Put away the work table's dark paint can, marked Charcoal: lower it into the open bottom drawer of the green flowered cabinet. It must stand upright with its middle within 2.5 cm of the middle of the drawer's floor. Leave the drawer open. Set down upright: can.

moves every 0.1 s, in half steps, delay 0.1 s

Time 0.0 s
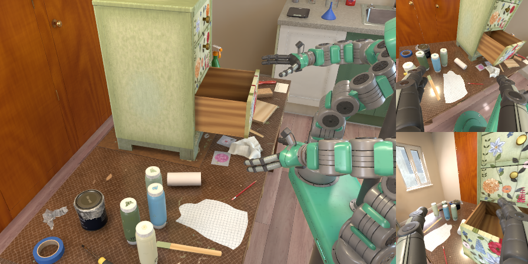C537 R576674594406507468468504595126t500425646i512574647m488574647e675649566 L551680465446549568573489567126t500575645i512426647m488426647e650636406

hold
R493500499
R479502496
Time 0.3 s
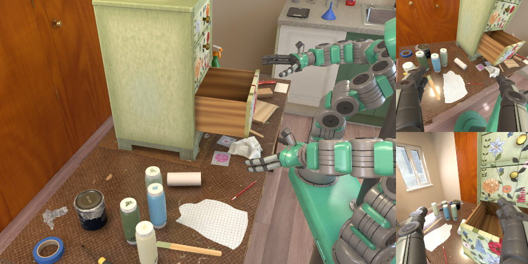C537 R576674594406507468468504595126t500425646i512574647m488574647e675649566 L551680465446549568573489567126t500575645i512426647m488426647e650636406

R454506489501502493500
R429510482504502485500
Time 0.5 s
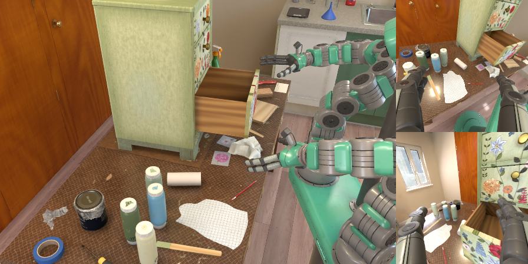C537 R573674594406507468468504595126t500425646i512574647m488574647e674649567 L551680465445550568573489567126t500575645i512426647m488426647e650636406

R416514471507502480500
R412516466508504477500e429452482
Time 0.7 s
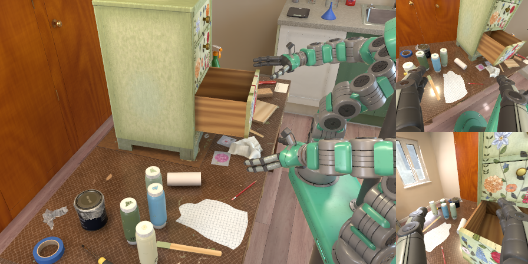C537 R563676591406516469469504595126t500425646i512574647m488574647e667644567 L551680465445550568573489567126t500575645i512426647m488426647e650636406

R414518463508504477500e424448476
R422518466506504478500
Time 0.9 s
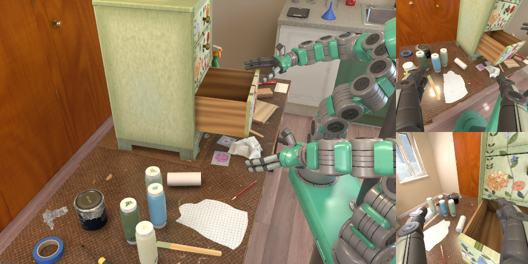C537 R553678587408525470470504595126t500425646i512574647m488574647e659639565 L551680465445550568573489567126t500575645i512426647m488426647e650636406

R431518466507504480500
R435518465506504482500
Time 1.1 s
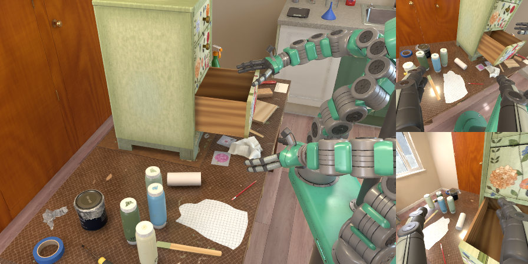C537 R546680584410532472471504596126t500425646i512574647m488574647e653635563 L551680465445550568573489567126t500575645i512426647m488426647e650636406

R438518466506504482500
R439518465506502482500
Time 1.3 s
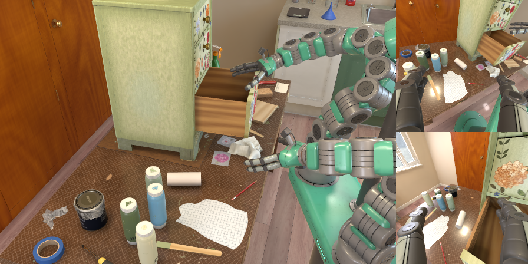C537 R539682580412539473473504596126t500425646i512574647m488574647e647632562 L551680465445550568573489567126t500575645i512426647m488426647e650636406

R442520466506502482500
R443520463506504482500
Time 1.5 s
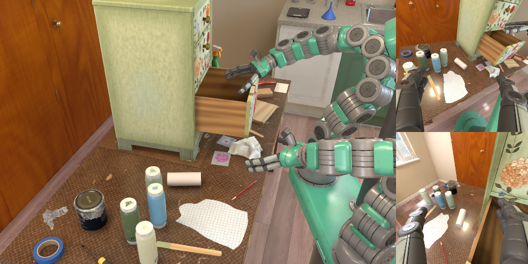C537 R535684578414543474473504596126t500425646i512574647m488574647e645631562 L551680465445550568573489567126t500575645i512426647m488426647e650636406

R443520463506504482500
R442520462506504482500
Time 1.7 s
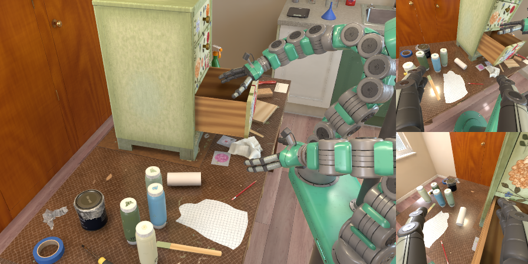C537 R527687573417551476474504597126t500425646i512574647m488574647e635627559 L551680465445550568573489567126t500575645i512426647m488426647e650636406

R440520462507504482500
R439520459507504482500
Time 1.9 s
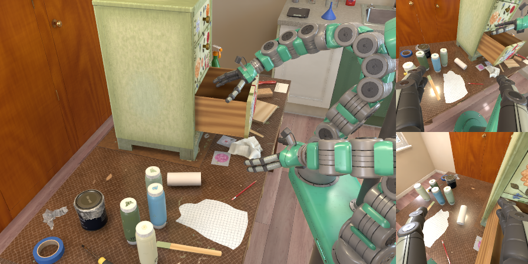C537 R523688570420556478476504597126t500425646i512574647m488574647e631625558 L551680465445550568573489567126t500575645i512426647m488426647e650636406

R435524456507502480500e410484443
R427528451506504478500
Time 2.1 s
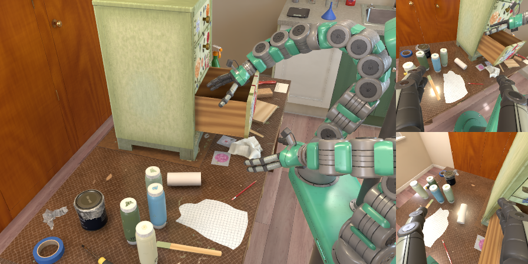C537 R516691566424562480477503597126t500425646i512574647m488574647e623623553 L551680465445550568573489567126t500575645i512426647m488426647e650636406

R417532444509504475500
R409532439508504473500
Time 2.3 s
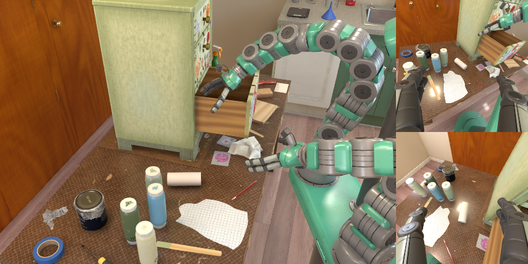C537 R506695559432571483478502598126t500425646i512574647m488574647e605622541 L551680465445550567573489567126t500575645i512426647m488426647e650636406

R407534440508504473500
R407536440507502475500
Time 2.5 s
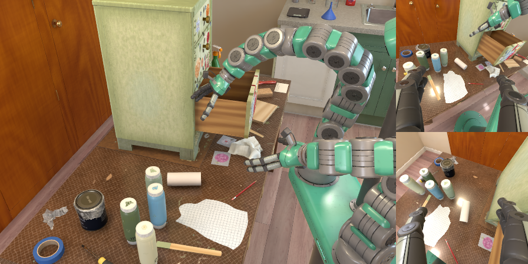C537 R496699552440579487480501598126t500425646i512574647m488574647e591625532 L551680465445550567573489567126t500575645i512426647m488426647e650636406

R407536440507502480500
R409542441503502488500
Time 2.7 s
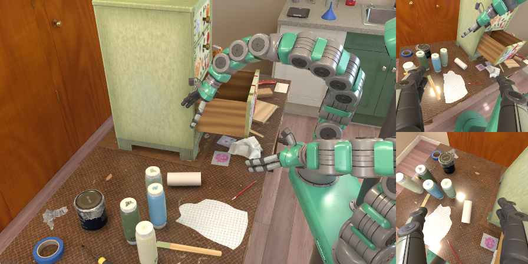C537 R489702547445583489481500598126t500425646i512574647m488574647e585627528 L551680465445550567573489567126t500575645i512426647m488426647e650636406

R408538443
R407538446e423540483
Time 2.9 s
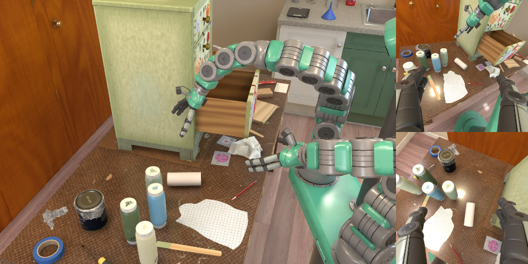C537 R479706540449585491481499598126t500425646i512574647m488574647e574631523 L551680465445550567573489567126t500575645i512426647m488426647e650636406

R407538451e425542487
R405538451e423544494
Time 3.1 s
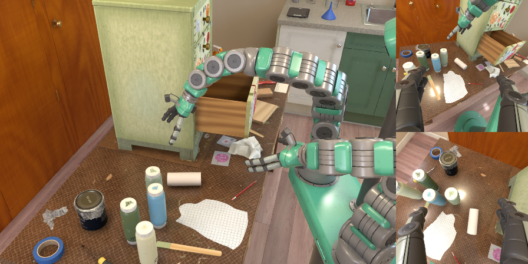C537 R467712533449585491481499598126t500425646i512574647m488574647e561638520 L551680465445550568573489567126t500575645i512426647m488426647e650636406

R405538451
R404538454
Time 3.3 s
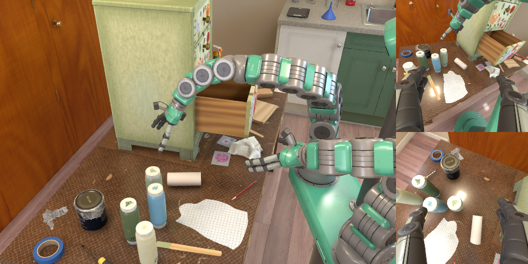C537 R457716527449585491481499598126t500425646i512574647m488574647e553643519 L551680465445550568573489567126t500575645i512426647m488426647e650636406

R403538457
R408536463
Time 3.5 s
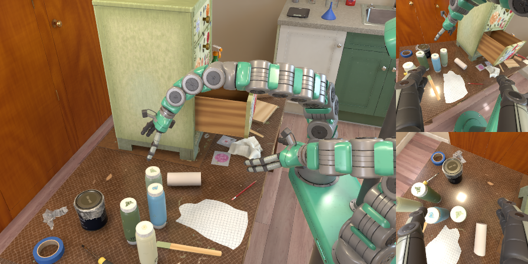C537 R450719523449586491481499598126t500425646i512574647m488574647e549646519 L551680465445549568573489567126t500575645i512426647m488426647e650636406

R416534466
R421532473
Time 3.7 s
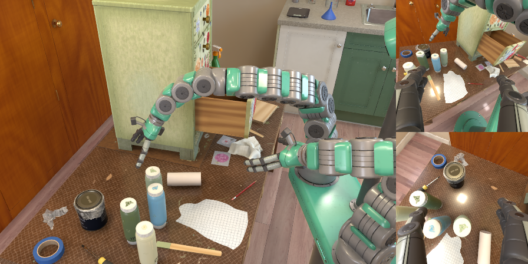C537 R438724517449585491481499598126t500425646i512574647m488574647e537654523 L551680465445549568573489567126t500575645i512426647m488426647e650636406

R430530478
R436524482
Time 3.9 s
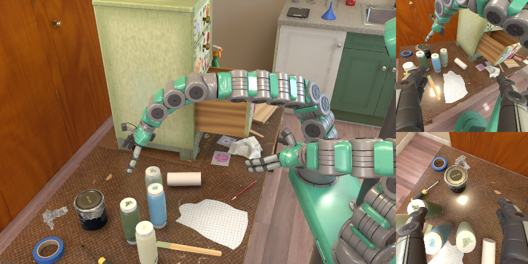C537 R431728513449585491481499598126t500425646i512574647m488574647e529660527 L551680465445549568573489567126t500575645i512426647m488426647e650636406

R436522484e437540531
R432526483e434538518
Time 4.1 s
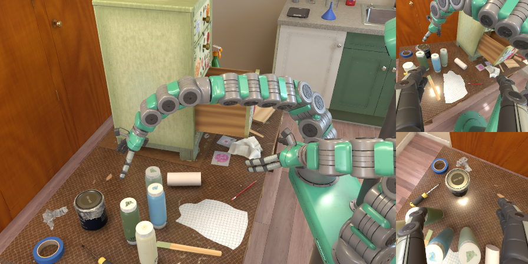C537 R426730511449585490481500598126t500425646i512574647m488574647e526662529 L551680465445549568573489567126t500575645i512426647m488426647e650636406

R429534482e429544506
R429538480e429550498
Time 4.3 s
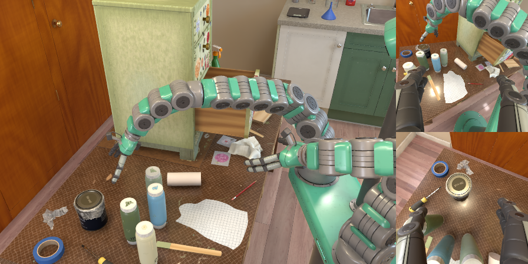C537 R418734508449585490481500598126t500425646i512574647m488574647e515669531 L551680465445549568573489567126t500575645i512426647m488426647e650636406

R429546481e431558491
R426552479e429570482
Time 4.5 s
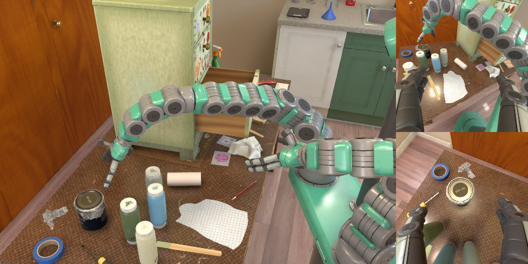C537 R412737506449585490481500598126t500425646i512574647m488574647e511672530 L551680465445549568573489567126t500575645i512426647m488426647e650636406

R429560482e435580480
R436570488e443582474
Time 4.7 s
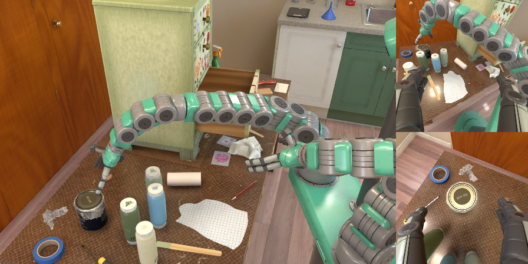C537 R403745502449585490481500598126t500425646i512574647m488574647e500685527 L551680465445549568573489567126t500575645i512426647m488426647e650636406

R455562496e462564477
R474544500
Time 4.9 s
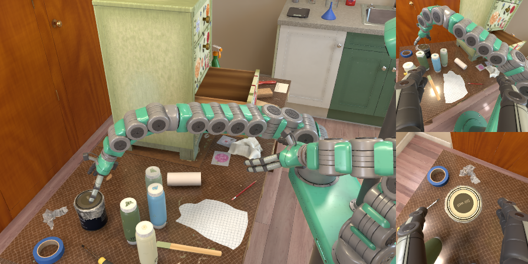C537 R398752501449585490481500598126t500425646i512574647m488574647e495693524 L551680465445549568573489567126t500575645i512426647m488426647e650636406

R489522505
R497508503
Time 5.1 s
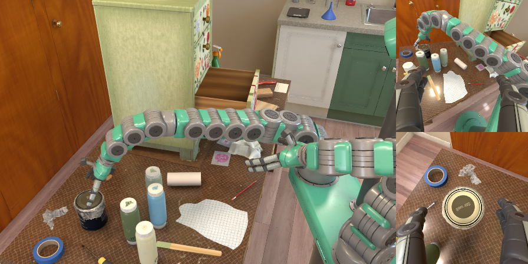C537 R396755501448585490481500598126t500425646i512574647m488574647e494695524 L551680465445549568573489567126t500575645i512426647m488426647e650636406

L500500500
hold
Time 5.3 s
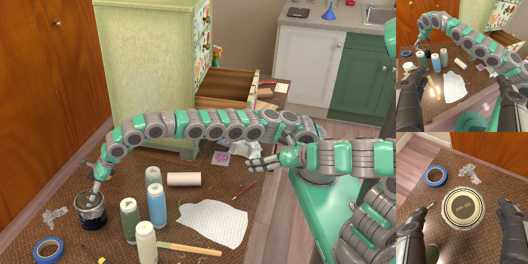C537 R396755501448585490481500598126t500425646i512574647m488574647e494695524 L551680465445550568573489567126t500575645i512426647m488426647e650636406

hold
R498498501
R498502501
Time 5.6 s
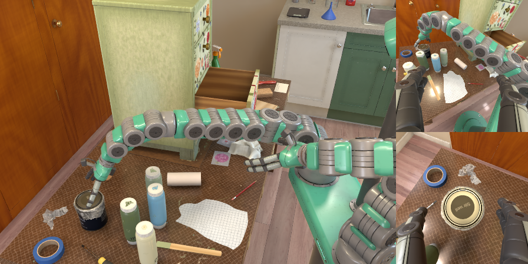C537 R396755501448585490481500598126t500425646i512574647m488574647e494695524 L551680465445550568573489567126t500575645i512426647m488426647e650636406

R498512501
R496526500
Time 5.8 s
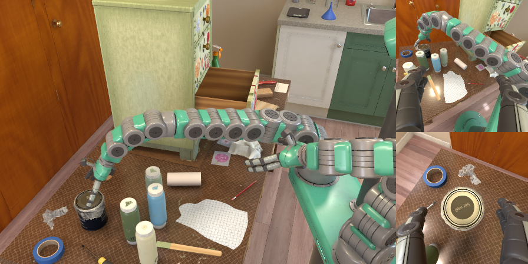C537 R396755501448585490481500598126t500425646i512574647m488574647e494695524 L551680465445550568573489567126t500575645i512426647m488426647e650636406

R492544501
R489556500
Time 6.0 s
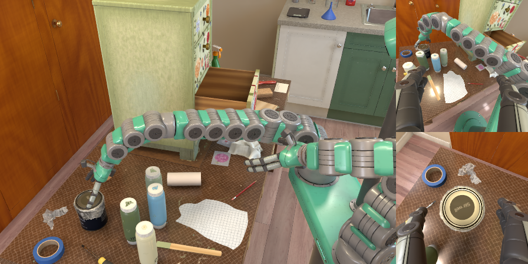C537 R396758501448585490481500598126t500425646i512574647m488574647e494696524 L551680465445549568573489567126t500575645i512426647m488426647e650636406

R489558500
R491552499
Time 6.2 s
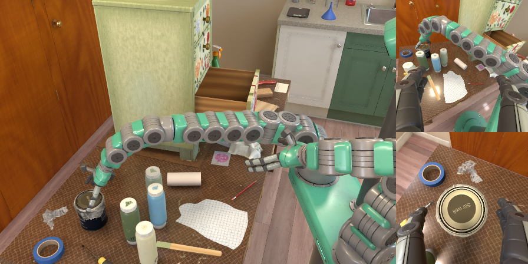C537 R395763501448585490481500598126t500425646i512574647m488574647e493700524 L551680465445549568573489567126t500575645i512426647m488426647e650636406

R494538501
R496522500
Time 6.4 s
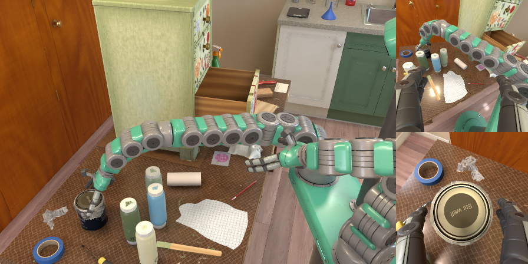C537 R394769501448585490481500598126t500425646i512574647m488574647e491705524 L551680465445549568573489567126t500575645i512426647m488426647e650636406

hold
hold
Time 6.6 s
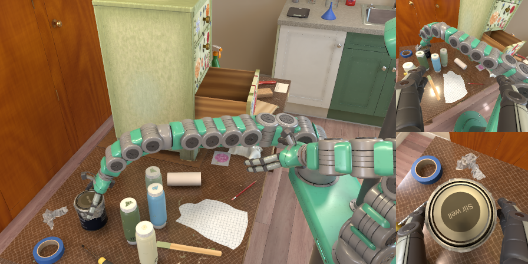C537 R393772501448585490481500598126t500425646i512574647m488574647e491707524 L551680465445549568573489567126t500575645i512426647m488426647e650636406

hold
R500500500t500501500i500499500m500499500
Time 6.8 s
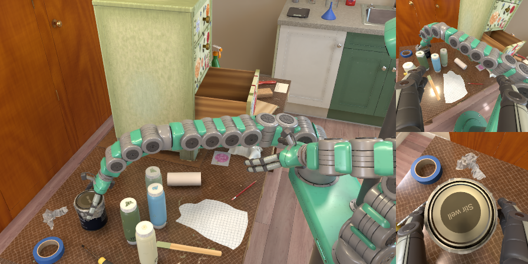C537 R393772501448585490481500598126t500425646i512574647m488574647e491707524 L551680465445550568573489567126t500575645i512426647m488426647e650636406

Rt500507500i500494500m500494500
Rt500512500i500488500m500488500
Rt500511500i500489500m500489500
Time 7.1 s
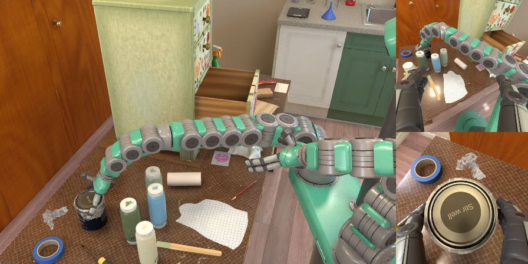C537 R393772501448585490481500598123t500430646i512569647m488569647e491707524 L551680465445550568573489567126t500575645i512426647m488426647e650636406

Rt500509499i500489499m500489499
Rt500505500i500489500m500489500
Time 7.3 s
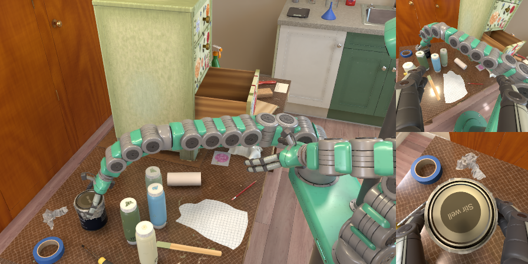C537 R393772501448585490481500598108t500437646i512561647m488561647e491707524 L551680465445550568573489567126t500575645i512426647m488426647e650636406

Rt500494500i500489500m500489500
Rt500499501i500499500m500498500
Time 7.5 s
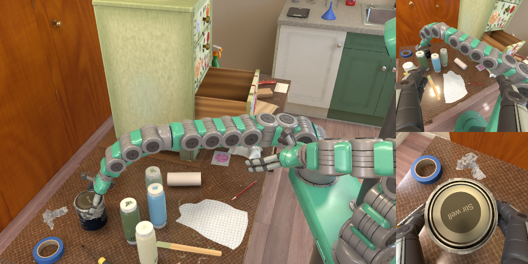C537 R393772501448585490481500598103t500436645i512555647m488557646e491707524 L551680465445550568573489567126t500575645i512426647m488426647e650636406

Rt500518503i500490501m500488501
Rt500538501i500481501m500479501
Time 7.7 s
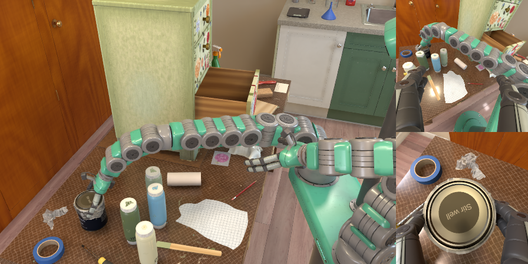C537 R393772501448585490481500598102t500436646i512554647m488556647e491707524 L551680465445550568573489567126t500575645i512426647m488426647e650636406

Rt500544498i500471499m500470499
R499492503t500541498m500468499
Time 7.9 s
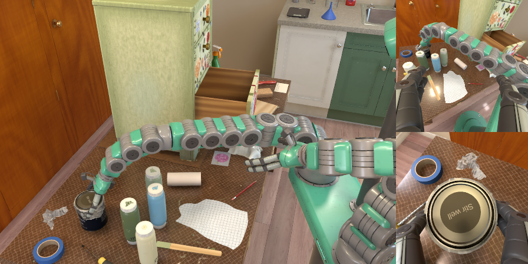C537 R393772501448585490481500598100t500439646i512555647m488557647e491707523 L551680465445550568573489567126t500575645i512426647m488426647e650636406

R499482503t500543496i500466497m500464497
R504460505
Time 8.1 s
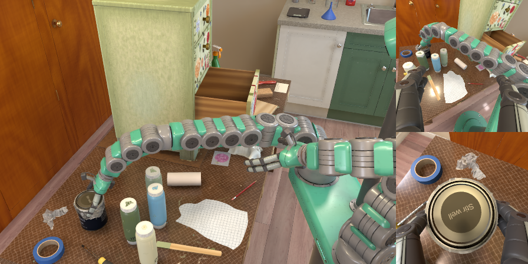C537 R393771502448585490481500598099t500440646i512555647m488557647e491706524 L551680465446550568573489567126t500575645i512426647m488426647e650636406

R514440512
R525418524
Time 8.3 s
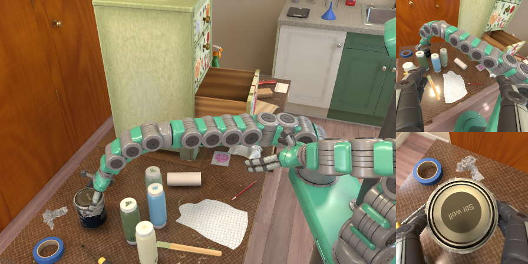C537 R394767502448585490481500598099t500440646i512555647m488557647e491705524 L551680465446550568573489567126t500575645i512426647m488426647e650636406

R535410535
R543406540499502498500
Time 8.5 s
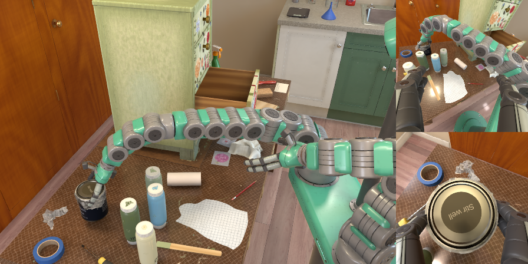C537 R397759505448585490481500598099t500440646i512555647m488557647e494696525 L551680465446550568573489567126t500575645i512426647m488426647e650636406

R547410543499504498500
R552410545500504500500
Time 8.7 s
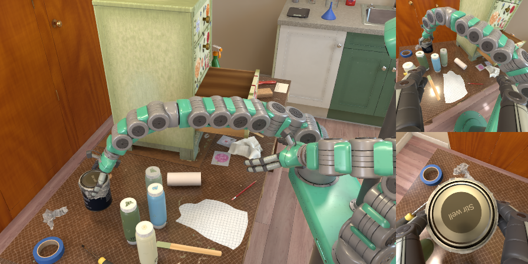C537 R401749509447584490482500598099t500440646i512555647m488557646e498685528 L551680465446550568573489567126t500575645i512426647m488426647e650636406

R557412547501506497500
R560414548501508497500
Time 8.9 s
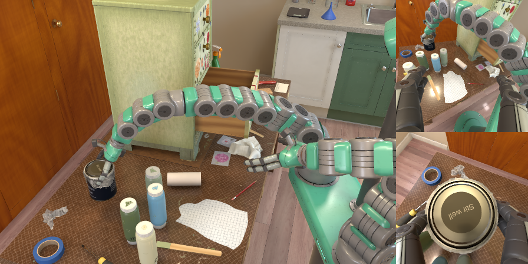C537 R407740514447584491484500599099t500440646i512555647m488557647e504674530 L551680465446550568573489567126t500575645i512426647m488426647e650636406

R562416548499510498500
R565418550500512500500
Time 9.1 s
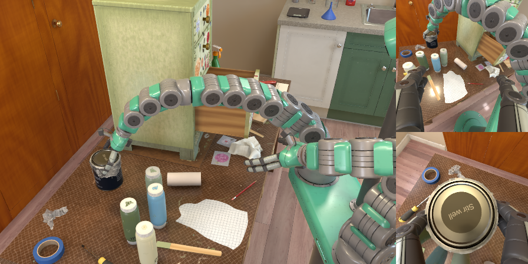C537 R413731520447584493487500599099t500440646i512555647m488557647e511664531 L551680465446550568573489567126t500575645i512426647m488426647e650636406

R566422548502514499500
R572424547501514497500
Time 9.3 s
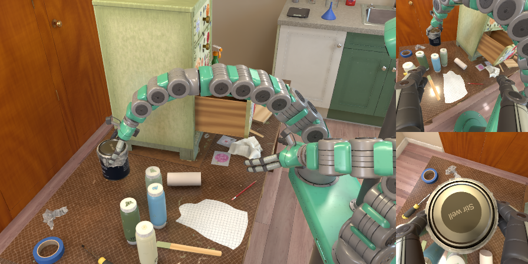C537 R422722526446584496493500600099t500440646i512555647m488557647e522651534 L551680465446550568573489567126t500575645i512426647m488426647e650636406

R574426547499512498500
R579434547499512498500
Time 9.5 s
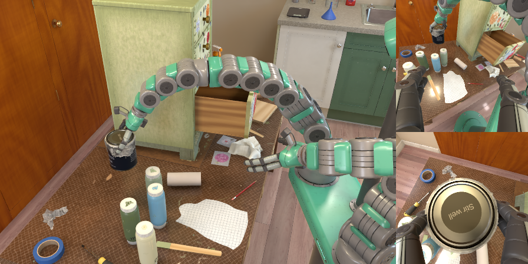C537 R430714531447585498497500600099t500440646i512555647m488557647e530644535 L550680465446550568573489567126t500575645i512426647m488426647e650636406

R582434543502514499500
R584440544501514497500
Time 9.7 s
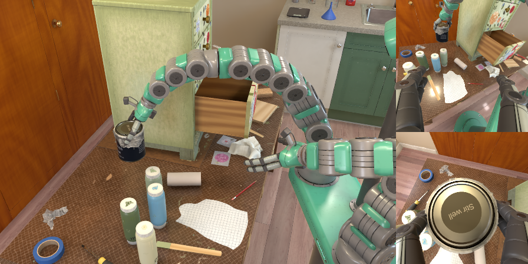C537 R436709535446584500501500600099t500440646i512555647m488557647e534640536 L551680465446550568573489567126t500575645i512426647m488426647e650636406

R586442544501514497500
R590446542499514498500
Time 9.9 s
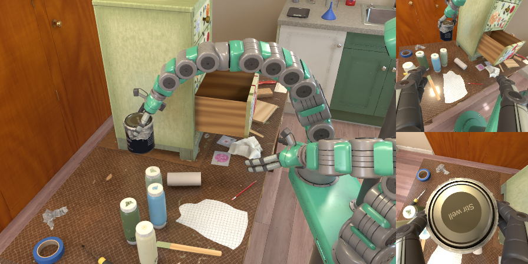C537 R445703540447585503506500600099t500440646i512555647m488557647e543634536 L550680465446550568573489567126t500575645i512426647m488426647e650636406

R592454541499514498500
R592452543502512499500
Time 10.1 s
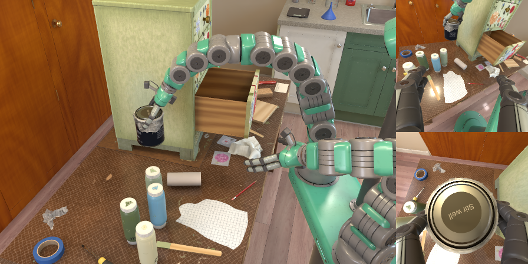C537 R455698544447584505511501599099t500440646i512555647m488557647e552629537 L551680465446550568573489567126t500575645i512426647m488426647e650636406

R595458544501512497500
R597456543499514498500
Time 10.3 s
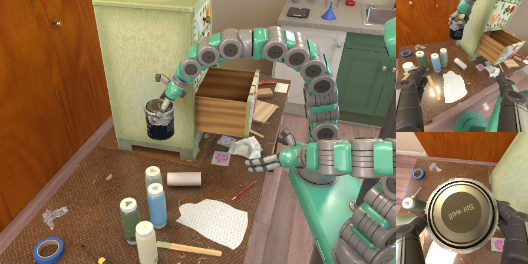C537 R468693550447584508516500599099t500440646i512555647m488557647e567623538 L551680465446550568573489567126t500575645i512426647m488426647e650636406

R595462544501514497500
R593464545502514499500
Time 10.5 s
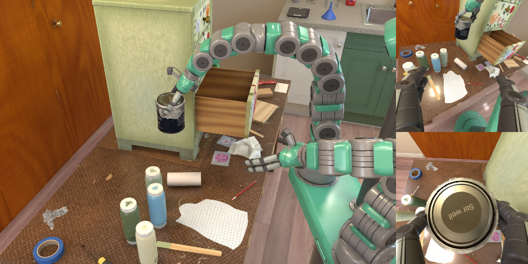C537 R476690553447585510520501598099t500440646i512555647m488557646e572621538 L551680465446550568573489567126t500575645i512426647m488426647e650636406

R594464547502514499500
R594470553501514497500
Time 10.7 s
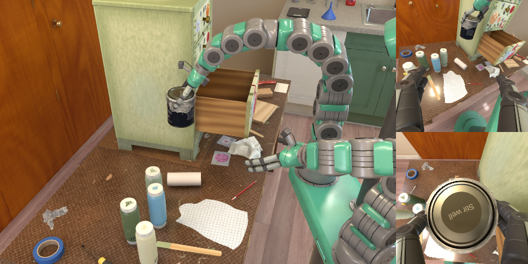C537 R488686560448584514526500597099t500440646i512555647m488557647e586617538 L551680465446550568573489567126t500575645i512426647m488426647e650636406

R592466557499512498500
R579470558499512498500
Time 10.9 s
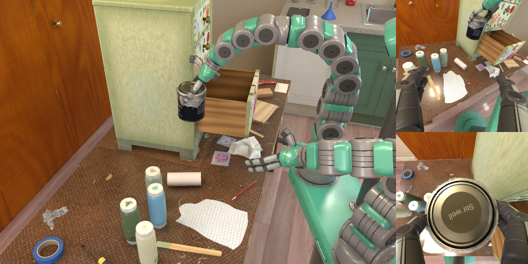C537 R498683565448584516530500595099t500440646i512555647m488557647e595616540 L551680465446550568573489567126t500575645i512426647m488426647e650636406

R566474552501510497500
R546482541501508497500
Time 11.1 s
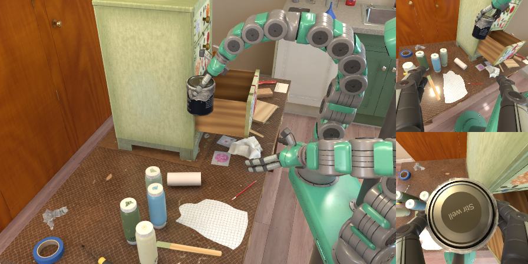C537 R505680571449584518534500594099t500440646i512555647m488557647e602614541 L551680465446549568573489567126t500575645i512426647m488426647e650636406

R529488527501506497500
R513492516
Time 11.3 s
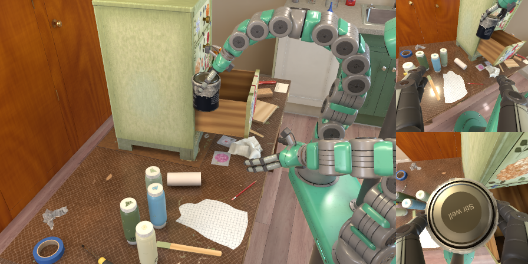C537 R508679574450584519535500594099t500440646i512555647m488557647e603614542 L551680465446549568573489567126t500575645i512426647m488426647e650636406

R505494507
hold
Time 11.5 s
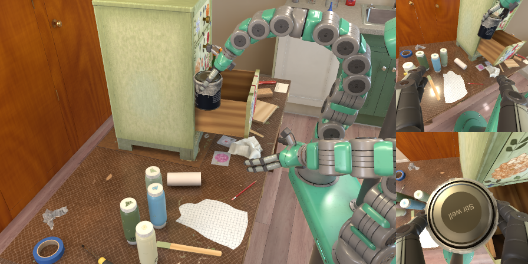C537 R509679575450585519536500593099t500440646i512555647m488557647e604614542 L551680465445549568573489567126t500575645i512426647m488426647e650636406

hold
R501496502
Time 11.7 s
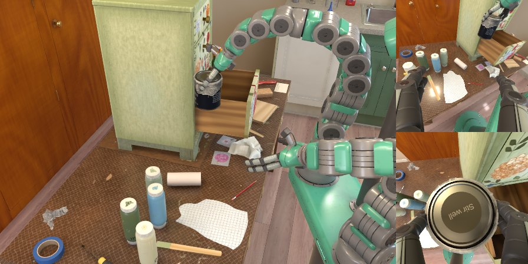C537 R509679575451585519536500593099t500440646i512555647m488557647e604614542 L551680465445550568573489567126t500575645i512426647m488426647e650636406

R508494508500502500500
R516490517500504500500
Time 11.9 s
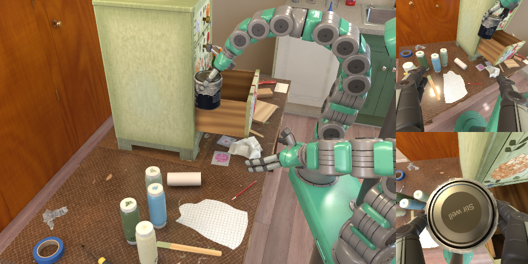C537 R509679575451585520536500593099t500440646i512555647m488557647e604614542 L551680465445550568573489567126t500575645i512426647m488426647e650636406

R529486533500506500500
R540484553500508500500
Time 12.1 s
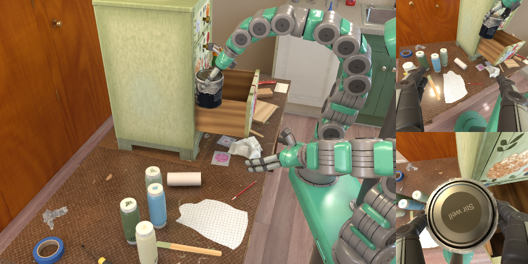C537 R511678578451585520538500593099t500440646i512555647m488557647e605614542 L551680465446549568573489567126t500575645i512426647m488426647e650636406

R549484573500510500500
R553486588500510500500t500542496i500465497m500463497
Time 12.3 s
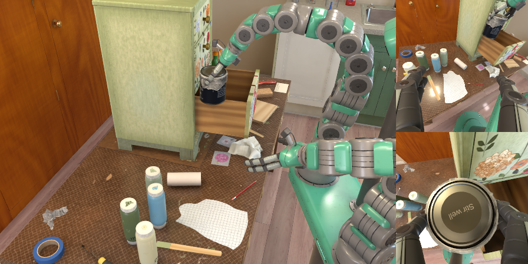C537 R516677584451585522541500591099t500440646i512555647m488557647e608613544 L551680465446549568573489567126t500575645i512426647m488426647e650636406

R554498596499510498500
R551514598499510498500
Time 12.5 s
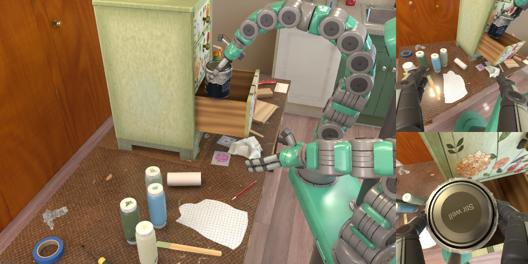C537 R522676594452585523544500590099t500440646i512555647m488557647e612613549 L551680465446549568573489567126t500575645i512426647m488426647e650636406

R546536593502508499500
R539552586502506499500
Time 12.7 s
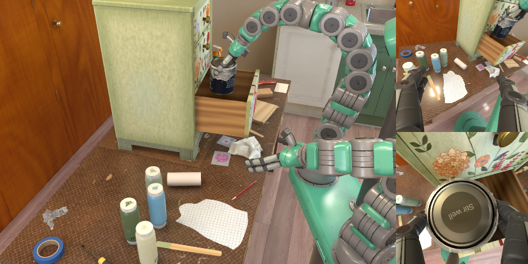C537 R527678604453585524547501588099t500440646i512555647m488557647e614613555 L551680465446549568573489567126t500575645i512426647m488426647e650636406

R526570576
R510586565
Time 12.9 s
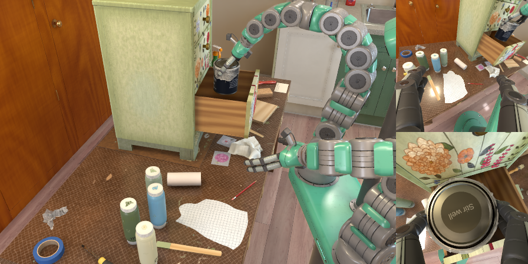C537 R531684613453585525548501588099t500440646i512555647m488557647e616615560 L551680465446549568573489567126t500575645i512426647m488426647e650636406

R491594554
R474592546
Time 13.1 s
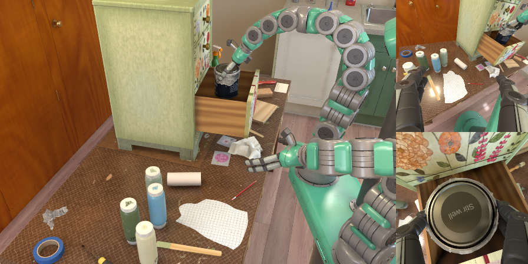C537 R531695620454585525548501588099t500440646i512555647m488557647e615618567 L551680465445549568573489567126t500575645i512426647m488426647e650636406

R467598536
R468600527
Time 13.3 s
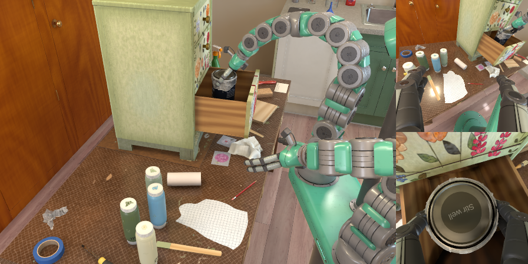C537 R528705625454585525548500588099t500440646i512555647m488557647e611621572 L551680465445549568573489567126t500575645i512426647m488426647e650636406

R475588517
R484574509
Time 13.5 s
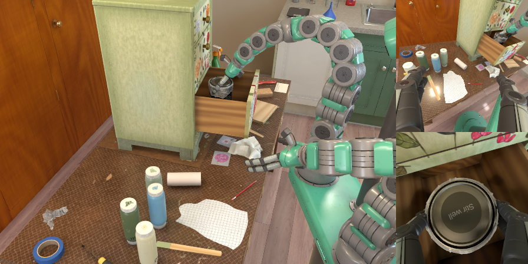C537 R525715628454585525548500588099t500440646i512555647m488557647e605625578 L551680465445549568573489567126t500575645i512426647m488426647e650636406

R492556501
R497536499
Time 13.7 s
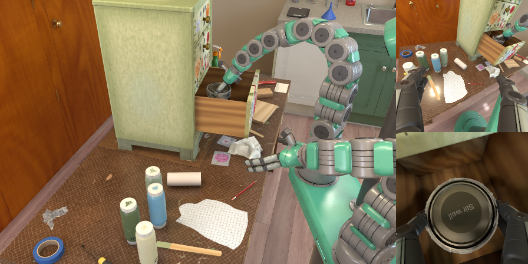C537 R524723628454585525548500588099t500440646i512555647m488557647e601629581 L551680465445549568573489567126t500575645i512426647m488426647e650636406

R500522500
R502516499
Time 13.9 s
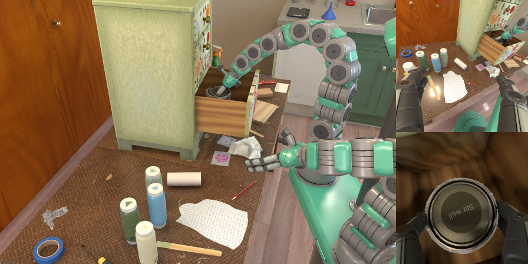C537 R523727628454585526548500588099t500440646i512555647m488557647e599631582 L551680465445549568573489567126t500575645i512426647m488426647e650636406

R501510497
hold
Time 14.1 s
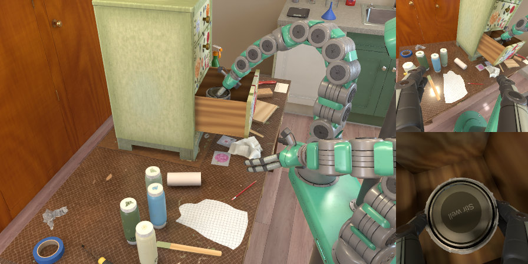C537 R523728628454585526548500587099t500440646i512555647m488557646e599631582 L551680465445549568573489567126t500575645i512426647m488426647e650636406

hold
Rt500531500i500474499m500472500
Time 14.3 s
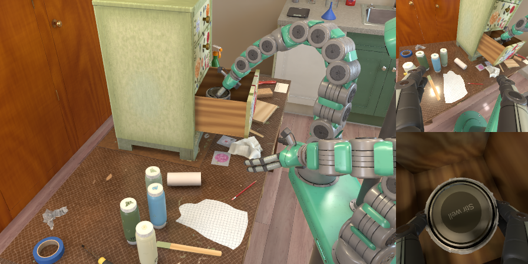C537 R523728628454585526548499587100t500439645i512555647m488557647e598631582 L551680465445550568573489567126t500575645i512426647m488426647e650636406

Rt500511501i500491501m500490501
R502502499t500499500i500501500m500501500
R502500499t500499500i500501500m500501500
R501494497t500499500i500502500m500502500
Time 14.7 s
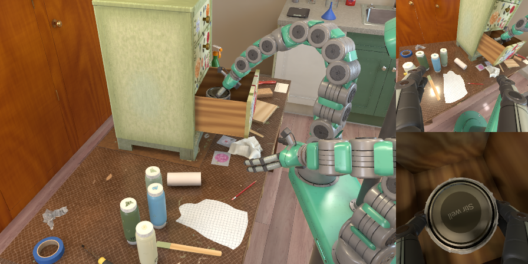C537 R523728628454585526548499587103t500437645i512556647m488558646e598631582 L551680465445550568573489567126t500575645i512426647m488426647e650636406

R503484497t500499500i500502500m500502500
R505468496t500495500i500505500m500505500
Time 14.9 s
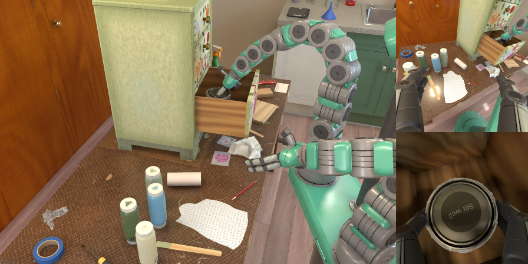C537 R523727628454585526548500587105t500437645i512558647m488559646e598631582 L551680465445550568573489567126t500575645i512426647m488426647e650636406

R509452496t500492500i500512500m500510500
R517432493t500489500i500514500m500512500e539474479
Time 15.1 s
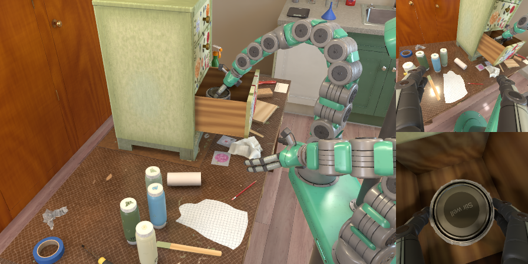C537 R524723628454585526548500587111t500434645i512561647m488562647e600630581 L551680465445550568573489567126t500575645i512426647m488426647e650636406

R526418489t500493500i500511499m500510500e549470472
R536412482t500496500i500505500m500505500e557468465
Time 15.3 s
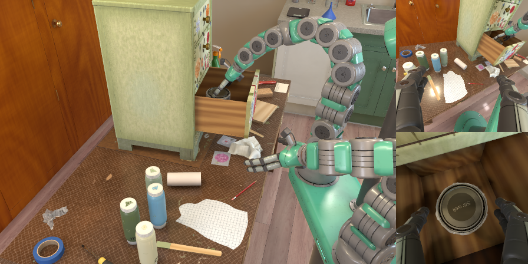C537 R526715627454585526549500587126t500427645i512571647m488571646e604627578 L551680465446550568573489567126t500575645i512426647m488426647e650636406

R543414479e560470461
R540422481e552474465
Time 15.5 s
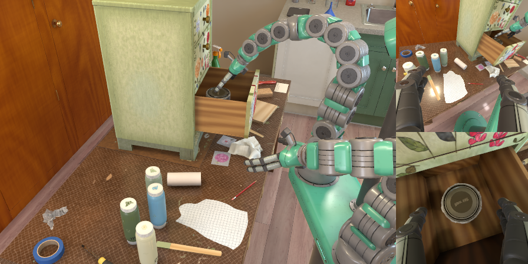C537 R531706625453585526549500587126t500425645i512574646m488574646e610624574 L551680465446550568573489567126t500575645i512426647m488426647e650636406

R534436483e542480471
R524454490e529486481
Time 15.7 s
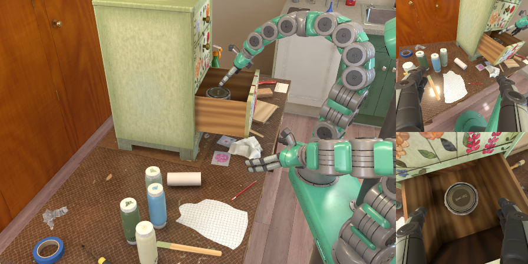C537 R535696622453585526549500587126t500424645i512574647m488574646e618620569 L551680465446550568573489567126t500575645i512426647m488426647e650636406

R515474494e518492490
R507490497
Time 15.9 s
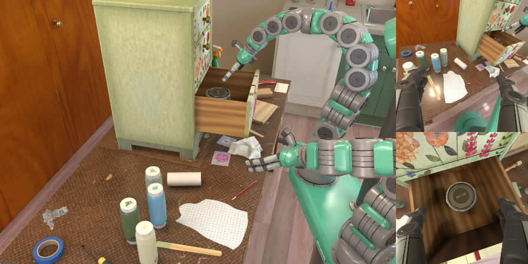C537 R537694622453585526549500587126t500424645i512574647m488574646e620619568 L551680465446550568573489567126t500575645i512426647m488426647e650636406

hold
hold
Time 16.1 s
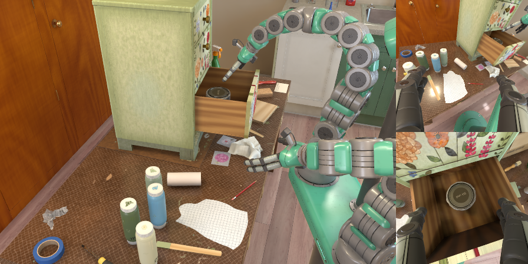C537 R538693621454585526548500587126t500424645i512574647m488574646e621619568 L551680465446550568573489567126t500575645i512426647m488426647e650636406

hold
hold
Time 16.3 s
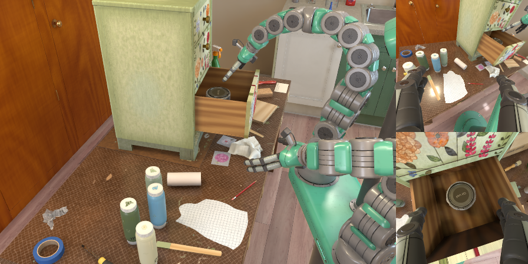C537 R538693621454585526548500587126t500424645i512574647m488574646e621619568 L551680465445550568573489567126t500575645i512426647m488426647e650636406

hold
hold
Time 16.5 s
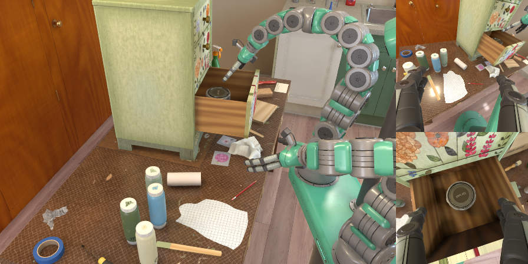C537 R538693621454585526548500587126t500424645i512574647m488574646e621619568 L551680465445549568573489567126t500575645i512426647m488426647e650636406

hold
hold
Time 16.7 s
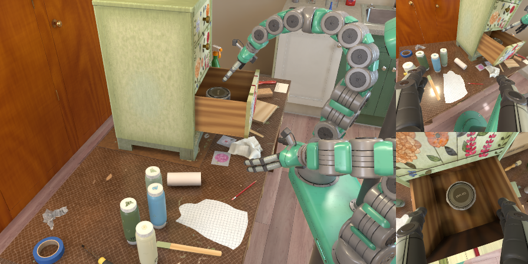C537 R538693621454585526548500587126t500424645i512574647m488574646e620619568 L551680465445550568573489567126t500575645i512426647m488426647e650636406

hold
hold
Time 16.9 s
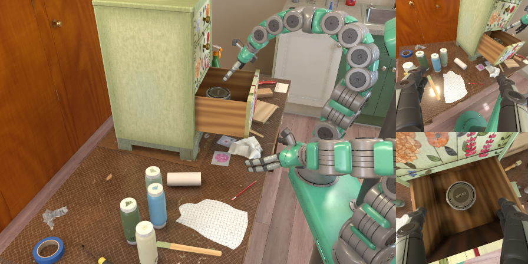C537 R538693621454585526548500587126t500424645i512574647m488574646e620619568 L551680465445549568573489567126t500575645i512426647m488426647e650636406

done
